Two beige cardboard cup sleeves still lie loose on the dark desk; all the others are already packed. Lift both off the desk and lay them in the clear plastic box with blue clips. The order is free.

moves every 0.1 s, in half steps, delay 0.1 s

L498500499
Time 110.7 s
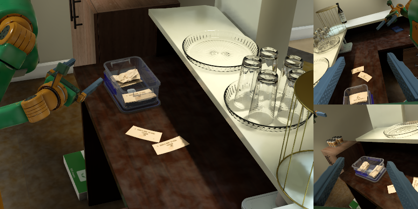C535 R459682553538513592582541461080e394695516 L447652651535529411406514468080e384660691

R507510502498502501500
R519526507492506500500
R536546514486510502500 L500500500
R550560521480512504497
R561574524475516505500
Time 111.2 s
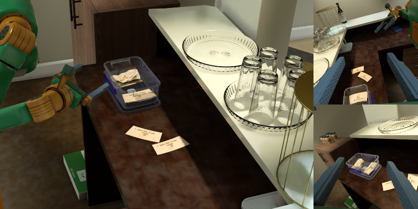C535 R466691556542521588580538453077e396697517 L447652651535529411406514468080e384660691

R568584526473518506500
R571586527471520507500
R573588526471520507497
R570586525470520505500
R569586523470520505500
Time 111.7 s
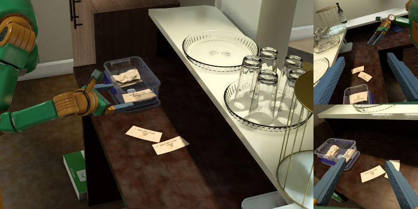C535 R485714564553544573569528433074e404700516 L447652651535529411406514468080e384660691

R569586523470520505500e556526521
R571588523471520507497e561534536
R571588523471520507500e563536550
R569586523471520507500
R563578521475518505500
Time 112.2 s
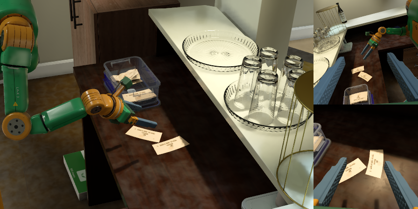C535 R505738572560565547555510417071e420708526 L447652652535529411406514468080e384660691

R553566518476516505500
R537550512482512503500
R526536509486510502500
R514522504
hold
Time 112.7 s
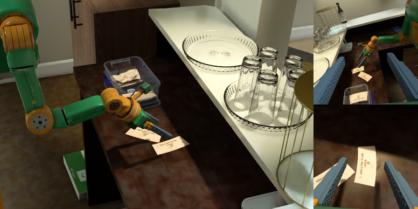C535 R513748575562571534548500412071e428710537 L447652652535529411406514468080e384660691

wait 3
R499500498
R499500496
hold
hold
R499502498500500500497
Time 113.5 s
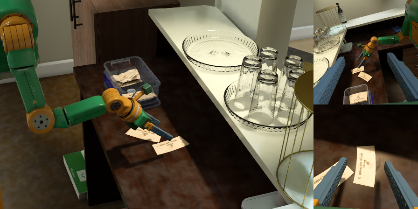C535 R513748575562571534548500412071e428710537 L447652652535529411406514468080e384660691

R509518502
R519534507500498500497
R526544509
R527546507500498500500
R520542504
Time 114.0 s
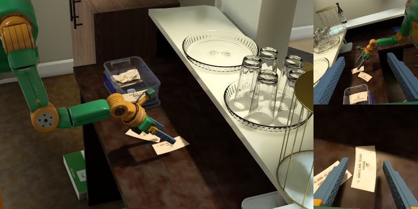C535 R518756577561571535549500413065e433710540 L447652652535529411406514468080e384660691

R509532502
R502526499
R499522498
R499514498
hold
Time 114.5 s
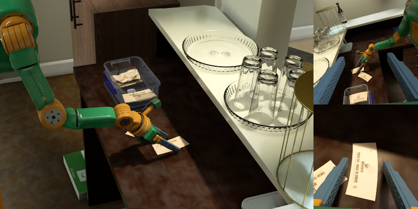C535 R520763577561571535550500413065e435709541 L447652652535529411406514468080e384660691

hold
R499504498501500502491
hold
hold
hold
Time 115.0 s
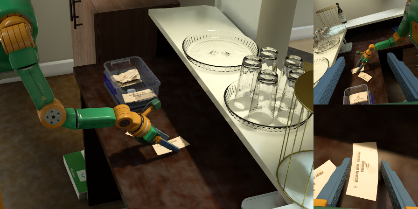C535 R520763577562571535550499413057e435709541 L447652651535529411406514468080e384660691

R498504501501500502486
hold
R498504501501500502497
L499500498
R499502502502498501503
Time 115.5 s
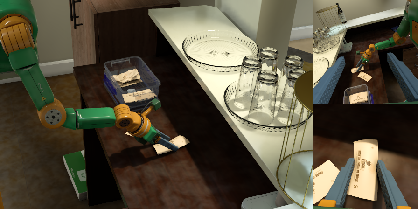C535 R520763577561571534550499413042e435709541 L447652651535529411406514468080e384660691

R497488503
R499470502
R494448508500502500497
R490438515500502500500
R484440524500502500500
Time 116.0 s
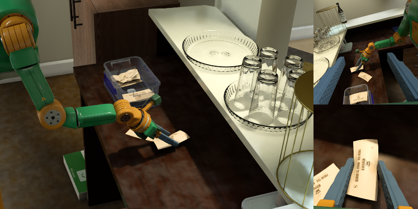C535 R519754579561571535549500413044e433710541 L447652652535529411406514468080e384660691

R485446525501502502500
R487460520501502502500
R492476515500502500500
R496488507
hold
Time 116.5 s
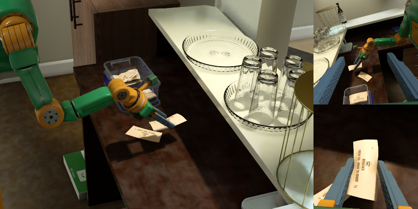C535 R516745584562572533547500412044e433710544 L447652652535529411406514468080e384660691

hold
hold
R492486515e514492483
R486470538e536478454
R475456562502498501500e572450433
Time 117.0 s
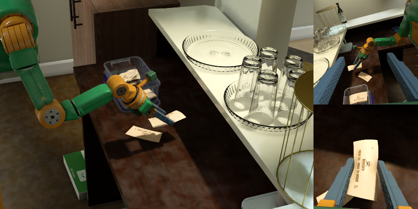C535 R515741589562571532547499412044e436709540 L447652652535529411406514468080e384660691

R462456574503498503500e597426442
R454470576502502506500e603416474
R455482574502502506500e589426513
R456488578502502506500e570442546
R453490589499502504500e552460576
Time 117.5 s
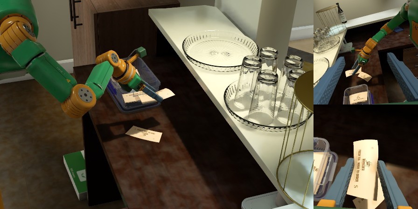C535 R506734606562572531545500410044e458692537 L447652652535529411406514468080e384660691

R450492598499504504500e533474599
R447494603501504504500e515484608
R449498596501502504500e499490602
R454500585501502504500e492486592
R464498567e493480575
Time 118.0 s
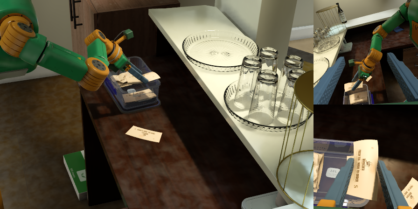C535 R495733631563573527541499409044e461687563 L447652652535529411406514468080e384660691

R474498545501500502500e495478554
R483498528e498482534
Re499490517
R496500501
hold
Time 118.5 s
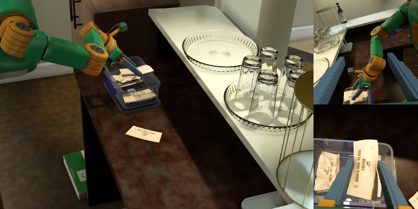C535 R492732638562573527540500409044e461684571 L447652652535529411406514468080e384660691

hold
hold
R507508489500498500500e506494492
R511520482500496500500e512490484
R508542483e508492491
R502558491e498498507
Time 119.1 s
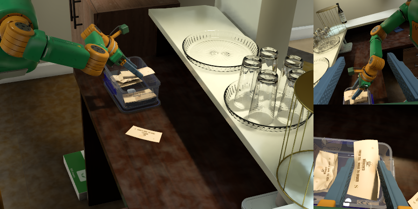C535 R493737636562573529542500409044e462682568 L447652652535529411406514468080e384660691

R497566497e490502515
R495564497e487504520
R495552497e487504520
R497536497501500502513e491502517
R497518497e495500510
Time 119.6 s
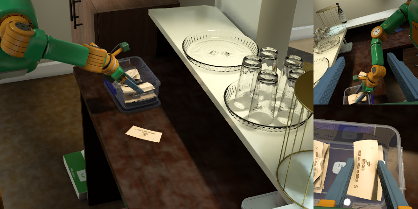C535 R494751636562573529542500409051e459683573 L447652652535529411406514468080e384660691

hold
hold
R499496496
R499478496500502500500
R499458496500504500500
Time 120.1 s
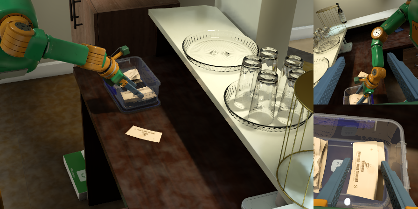C535 R493752635562573529542500409057e460683573 L447652652535529411406514468080e384660691

R502434491500508500500
R501424483500512500503
R504442463500520500500
R508470441498528501504
R508500422498536501500
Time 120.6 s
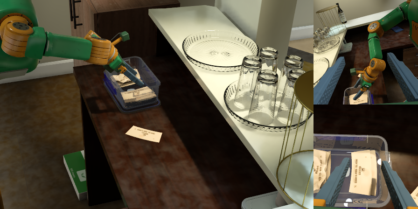C535 R494737630564573522531501405062e465676569 L447652652535529411406514468080e384660691

R507520412498540499500e504510478
R508530408498540499500
R507536404498542501505
R507538404498542501500
R505538405498540501500e501510477
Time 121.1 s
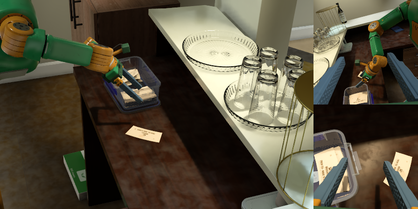C535 R496742609568573500498501400068e465680562 L447652652535529411406514468080e384660691

R506534408498536501500e503502480
R507528425498530501503
R504522443496522501500
R503518460496516501500
R501510477
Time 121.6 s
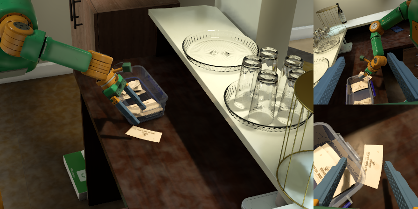C535 R497749591566573483474501403071e465682557 L447652652535529411406514468080e384660691

hold
hold
R501500496500502500500
hold
hold
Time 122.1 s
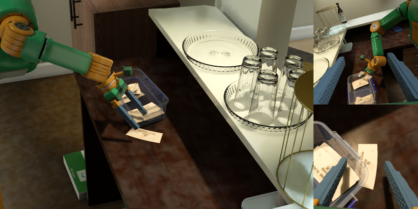C535 R497750589565573480471500404070e465682557 L447652651535529411406514468080e384660691

hold
hold
hold
hold
hold
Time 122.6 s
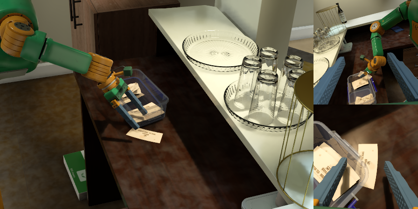C535 R497750590565573480471500404070e465682557 L447652652535529411406514468080e384660691

hold
hold
hold
hold
hold
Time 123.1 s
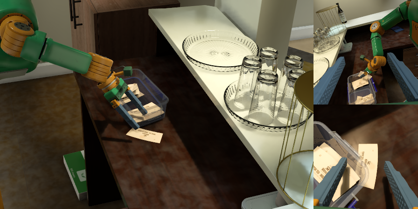C535 R497750590565573480471500404070e465682557 L447652652535529411406514468080e384660691

hold
hold
R506512492500504500497
R515526487500506500500
R520534484500508500497
R520536482500508500500
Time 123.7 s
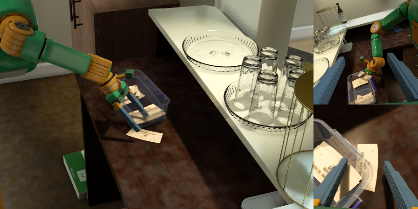C535 R500755588565573478467500405065e464684557 L447652652535529411406514468080e384660691

R514532485
R507528489
R505534490
R503538491497502505491
R503538491
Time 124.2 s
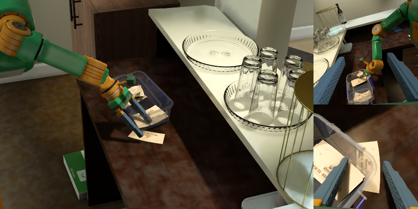C535 R501756588568571480467505406057e463686558 L445652651535529411407515468080e384660691

R510506499499500502507
hold
hold
R497508497
L496500501
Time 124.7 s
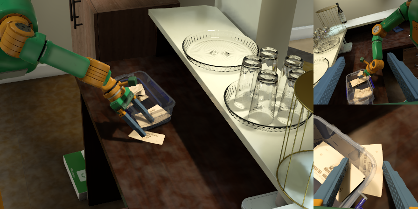C535 R503756588568570481467506406064e463686557 L447652651535529411406514468080e384660691

R497506497
R497504497
R497502497
hold
R497500497
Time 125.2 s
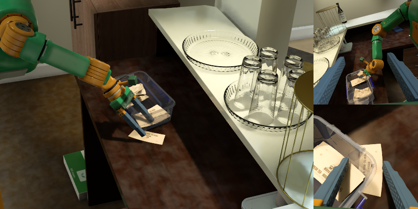C535 R503756588568571480467505406064e463686557 L447652652535529411406514468080e384660691

R497500497
R499500498
hold
hold
hold
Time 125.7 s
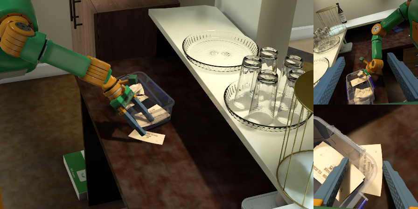C535 R503755588567571479467504406064e464685557 L447652652535529411406514468080e384660691

hold
hold
hold
hold
hold
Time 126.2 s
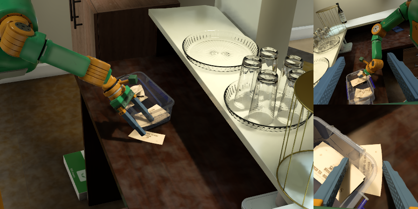C535 R503755588567571479467504406064e464685557 L447652652535529411406514468080e384660691

hold
hold
hold
hold
hold
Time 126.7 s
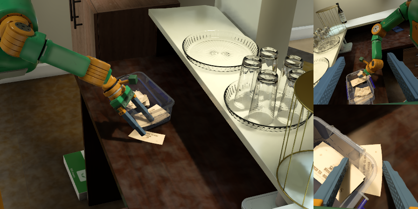C535 R503755588567571479467504406064e464685557 L447652652535529411406514468080e384660691

hold
hold
hold
hold
hold
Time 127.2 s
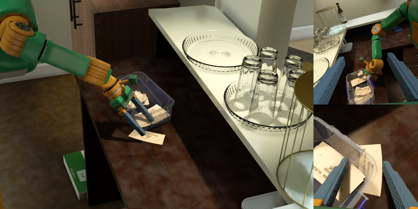C535 R503755588567571479467504406064e464685557 L447652652535529411406514468080e384660691

hold
hold
hold
hold
hold
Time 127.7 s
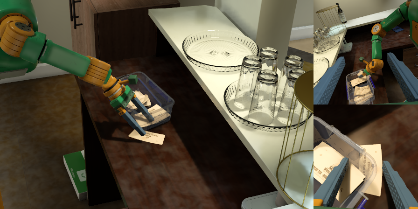C535 R503755588567571479467504406064e464685557 L447652652535529411406514468080e384660691

hold
hold
hold
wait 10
R499488498501500502481
R499474498
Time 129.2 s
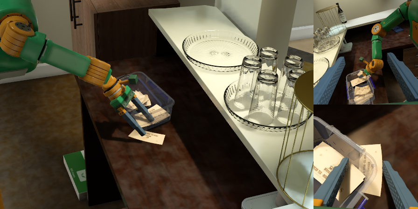C535 R503754588567572480467504406045e464685557 L447652652535529411406514468080e384660691

R499466496500500500500
R499464498
R498458499
R499448498
R499438498500498500500
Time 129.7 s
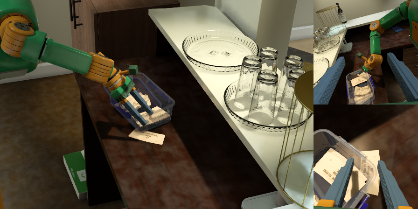C535 R503742588567572480467504406045e467679554 L447652652535529411406514468080e384660691

R502428499
R506430500499496498500
R509438502499494498503
R509462503498482501500
R508482506498470501503e505476474
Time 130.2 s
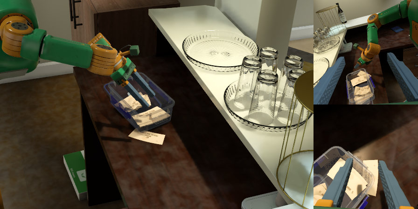C535 R504729589568572484473504404048e470671550 L447652652535529411406514468080e384660691

R511494507499464498500e503478468
R511498507499462498503
R511500507498462501500
R511498509498460501503
R513498509500460500500
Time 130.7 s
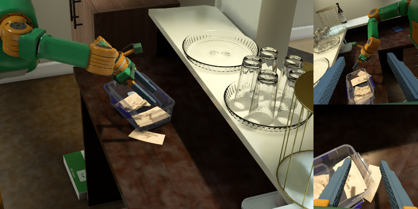C535 R508728592569572508510501401056e470666541 L447652652535529411406514468080e384660691

R511500509500462500500
R511500507500462500500
R511498507500462500505
R511500507500462500500
R509500508500464500500e494482481
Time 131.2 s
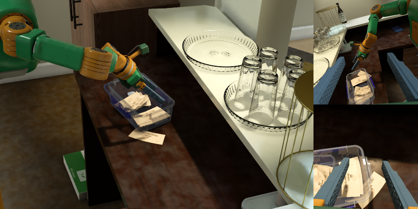C535 R511729594561573530543500410061e467664531 L447652651535529411406514468080e384660691

R509498508500468500500
R506498507500472500500
R503500503500480500500
R502500501500488500503
R500500500502494499500
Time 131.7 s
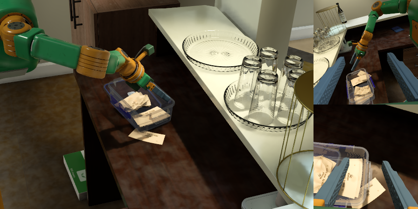C535 R512729596554574540559500419064e466660529 L447652651535529411406514468080e383660691

hold
hold
hold
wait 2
R503516497503500503495
R511532495506502505500
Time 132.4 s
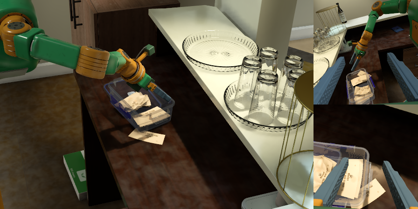C535 R513731596553574542560502420059e466661528 L447652652535529411406514468080e383660691

R515546494511502507494
R517550493513504509500
R513548494511504507495
R506542498
R502536499502500501497
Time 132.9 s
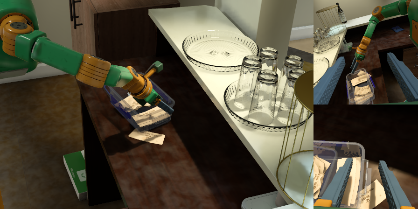C535 R517743595550574546558512419046e466669530 L447652651535529411406514468080e383660691

R498536499500500500496
R498530499
R498524499
R498514499
hold
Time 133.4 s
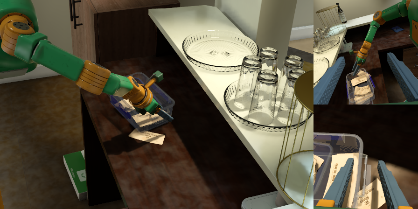C535 R516749595550574546558511419045e465674532 L447652651535529411406514468080e383660691

hold
R498500499500500500494
hold
R498500499502500499494
hold
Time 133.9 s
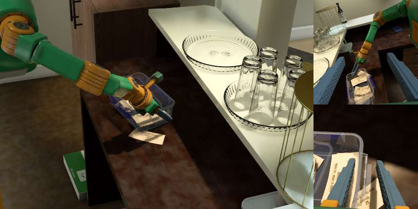C535 R516749595550573546558512419033e465675532 L447652652535529411406514468080e383660691

R497498497500500500494
R499498498
R499500498500500500494
hold
R497500497500500500494
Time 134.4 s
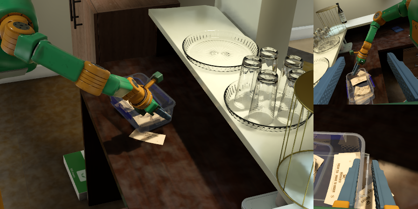C535 R516749595550573546558512419017e465675532 L447652652535529411406514468080e383660691

hold
R499500498500500500494
hold
R498498499
hold
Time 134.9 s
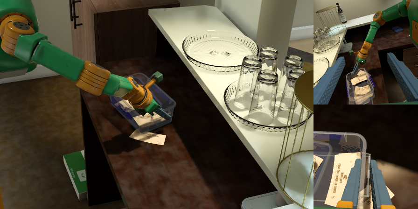C535 R516749595550574545558510419015e465675532 L447652652535529411406514468080e383660691

R498496499502500501495
R498490499502500501504
R498480499
R496476499
R494474500
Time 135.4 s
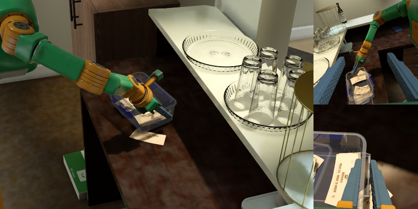C535 R517746595551574544558509419016e466673532 L447652652535529411406514468080e383660691

R492476500
R494478500
R494486500506500505504
hold
hold
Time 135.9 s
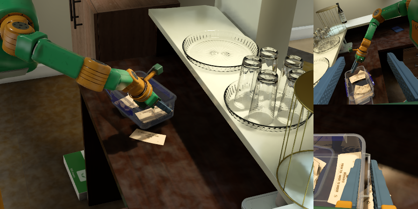C535 R517743595551574545558509419017e466671531 L447652652535529411406514468080e383660691

hold
hold
R497500497502500501504
hold
hold
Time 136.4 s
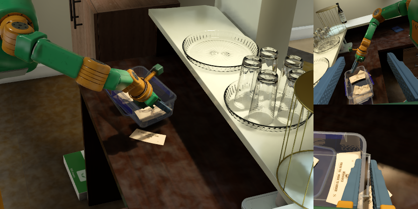C535 R517743595550573546558511419015e466671530 L447652651535529411406514468080e383660691

hold
R496498499
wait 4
R491496511500502500500
R484496524498504501500
R477494534496506501500
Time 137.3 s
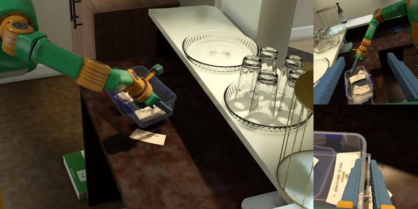C535 R515743598551574544556510418015e466671532 L447652651535529411406514468080e383660691

R473492542497508503500
R470496546497510503500
R469498549495508504500e512506555
R469500549495508504500e511506564
R471502548497508503500e506508563
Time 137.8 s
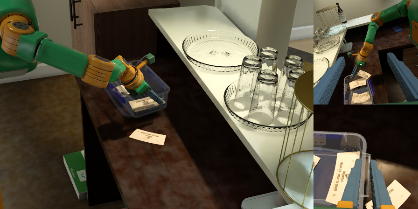C535 R510742609554576536550505413015e469673544 L447652652535529411406514468080e383660691

R475504541497508503500
R478504532499506502500
R482502524498504501500
R486500517
R492498507501502502500
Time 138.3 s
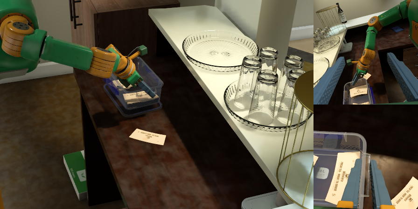C535 R504743619556577529544502410015e468676555 L447652652535529411406514468080e383660691

hold
hold
hold
R498498499502500499500
hold
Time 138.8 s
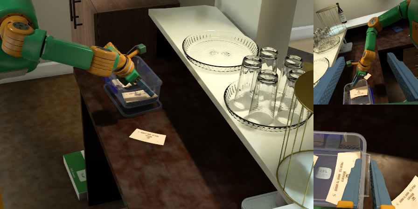C535 R504743619556578528543502410015e468676555 L447652652535529411406514468080e384660691

hold
hold
hold
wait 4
R499504498
R498510501502500499500
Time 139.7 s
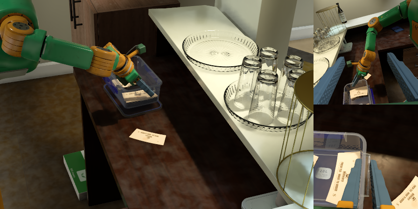C535 R504744620556578528543502410015e468676555 L447652652535529411406514468080e384660691

R498514501501502498500
R498514501
R498512501
R498512501500500500535
hold
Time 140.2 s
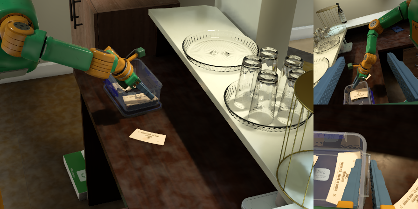C535 R504747620558577528542501409025e467679557 L447652651535529411406514468080e384660691

hold
L499500498
hold
hold
R497496497
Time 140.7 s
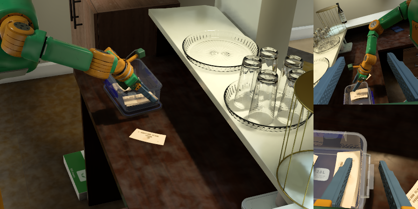C535 R504747620558577528542501409050e466679558 L447652652535529411406514468080e383660691

R497480497
R499462498
R499440498
R501428496499502498503
R501436481499510498500
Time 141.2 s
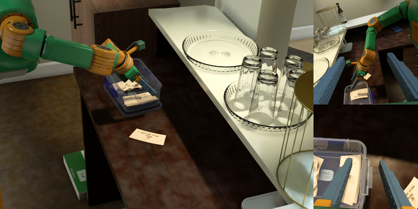C535 R504736620558577527542501409052e469673555 L447652652535529411406514468080e384660691

R499454463499520498504e507474489
R499478448499530498500e504484486
R501494439499534498504
R500506437498536499500
R498512436498538499503
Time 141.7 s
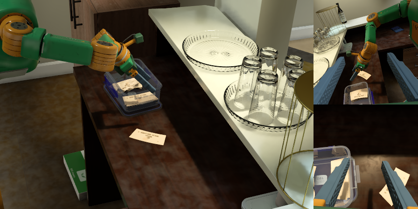C535 R504730607565575510515500401063e470670551 L447652652535529411406514468080e383660691

R496522437498538499500
R498532436498538499504
R497548434498538499500
R495560435498536499500
R494560443498530499500
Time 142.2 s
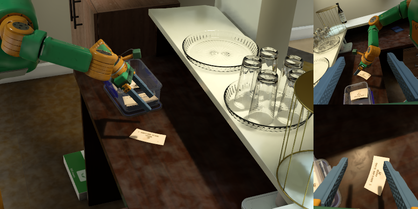C535 R504740592566574490486500401067e468677550 L447652652535529411406514468080e383660691

R495552454498524499503
R495540468499518498500
R496526478500512500500
R496512487500506500500
R498504494
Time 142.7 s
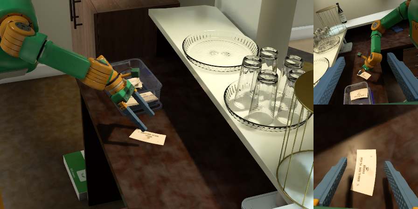C535 R503749585565573480472499404070e465683550 L447652652535529411406514468080e383660691

hold
hold
R503516495500502500497
R504532493500504500495e496506516
R504538493500504500500e496506520
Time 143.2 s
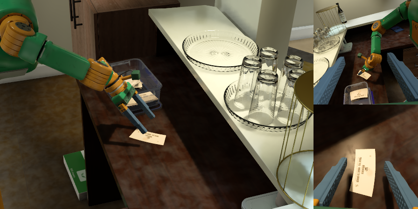C535 R504752584565573479470499405065e465684552 L447652652535529411406514468080e383660691

R503534495501504502500e495508518
R499530496e496506516
R499526496e498504513
R499522498
R499520498
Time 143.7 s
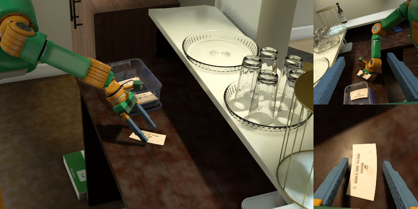C535 R504760584564573478469499405065e463686556 L447652652535529411406514468080e384660691

hold
R497504497
R497502497500500500491
hold
hold
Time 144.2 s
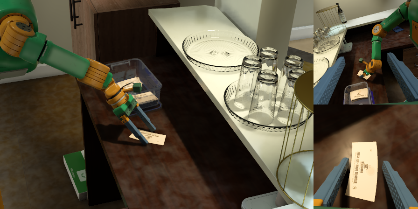C535 R504761584565573478469498405056e463687556 L447652652535529411406514468080e384660691

hold
hold
R500502500502500501486
hold
R502502499502500499500
hold
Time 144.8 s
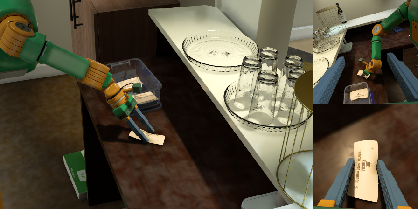C535 R504761583564573478469499405043e463686556 L447652651535529411406514468080e384660691

R502494499
R502478499
R501458498502500499503
R498442499
R498438499500500500497
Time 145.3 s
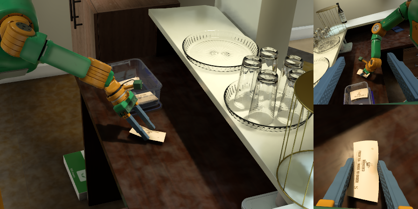C535 R505756584564574478469499405047e465682553 L447652652535529411406514468080e384660691

R499440498
R501452498
R501466498499500498500
R501478498
hold
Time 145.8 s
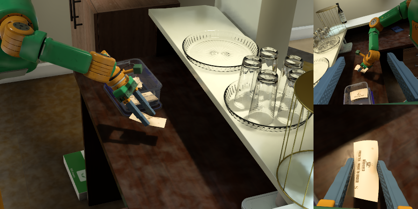C535 R504743584564573478469499405044e468677551 L447652652535529411406514468080e384660691

R499498498500500500500
hold
hold
R497480505500496500500
R496462516500492500500
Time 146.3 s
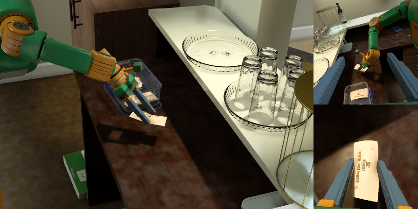C535 R504740585565574479470499404044e468676550 L447652652535529411406514468080e384660691

R492454536500490500500
R487460556500486500500
R487472562502476499500e503480530
R487484560502466499500
R487492560502460499500
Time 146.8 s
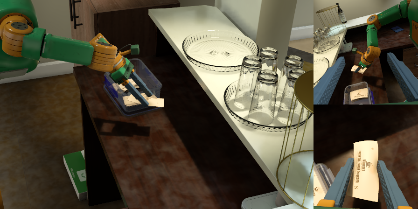C535 R502733598567574490487499401044e469671556 L447652652535529411406514468080e383660691

R484494565502460499500
R482496572502460499500
R482498578502460499500
R480498581502460501500
R480498579502462501500
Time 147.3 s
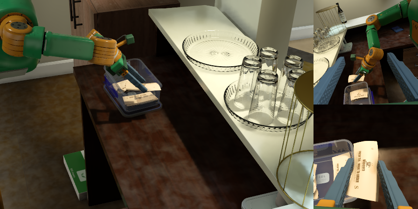C535 R498732617566574514522499402044e468670562 L447652652535529411406514468080e383660691

R481498568504466499500
R484498557504472499500
R487498541502478501500
R491498526502486501500e499492511
R495498512502492499500
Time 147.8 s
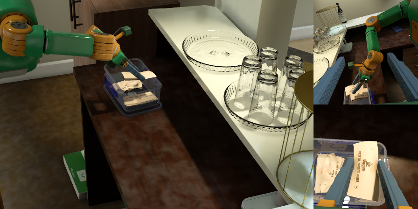C535 R495732631561574529543500410044e467670567 L447652652535529411406514468080e383660691

hold
hold
hold
hold
R503514497
R505532496
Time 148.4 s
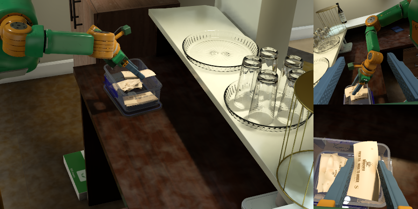C535 R495733632561574530544500410044e467670567 L447652652535529411406514468080e384660691

R503546495
R501552496
R499552496
R497550497
R497540497
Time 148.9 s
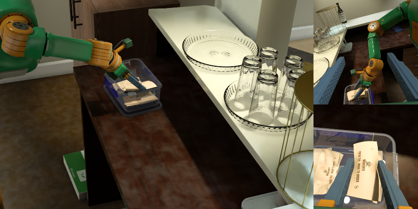C535 R495747632561574530545500411044e464678568 L447652652535529411406514468080e384660691

R497528497501500502513
R497514497
R497504497500500500500
hold
R499494498
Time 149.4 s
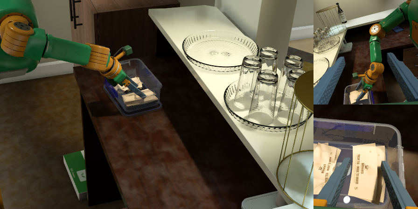C535 R495750632560574530545500411057e463681569 L447652652535529411406514468080e384660691

R499478498
R499458498
R501434498e519458494
R501418496500500500503e522446489
R503414474e524444470
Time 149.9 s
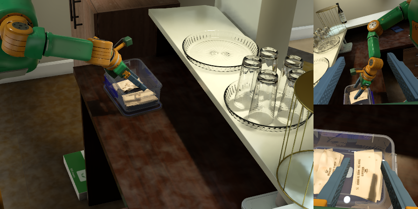C535 R495738631560574530544500410060e467673567 L447652652535529411406514468080e384660691

R503422447499500498505e525450443
R507448419e520462421
R508472402499500498504e513472409
R508488406500500500500e503482413
R505492419e497486426
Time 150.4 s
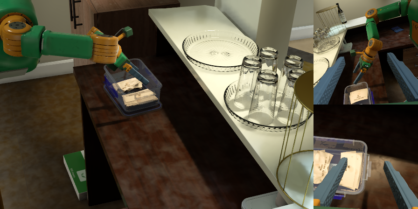C535 R497725612560574531545500411069e471663547 L447652651535529411406514468080e383660691

R503496441
R503496460
R500498479
R500500492
hold
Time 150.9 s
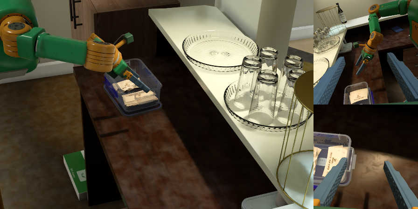C535 R497724603560574530545500411069e470662538 L447652652535529411406514468080e384660691

hold
hold
hold
hold
hold
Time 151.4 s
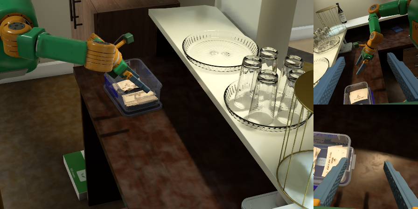C535 R497725603560574530545500411069e470662538 L447652652535529411406514468080e384660691

hold
hold
hold
hold
hold
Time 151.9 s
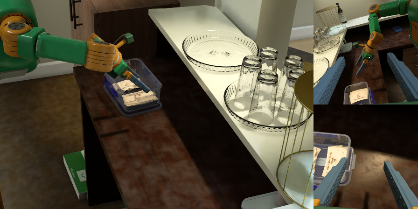C535 R497725603560574530545500411069e470662538 L447652652535529411406514468080e384660691

done
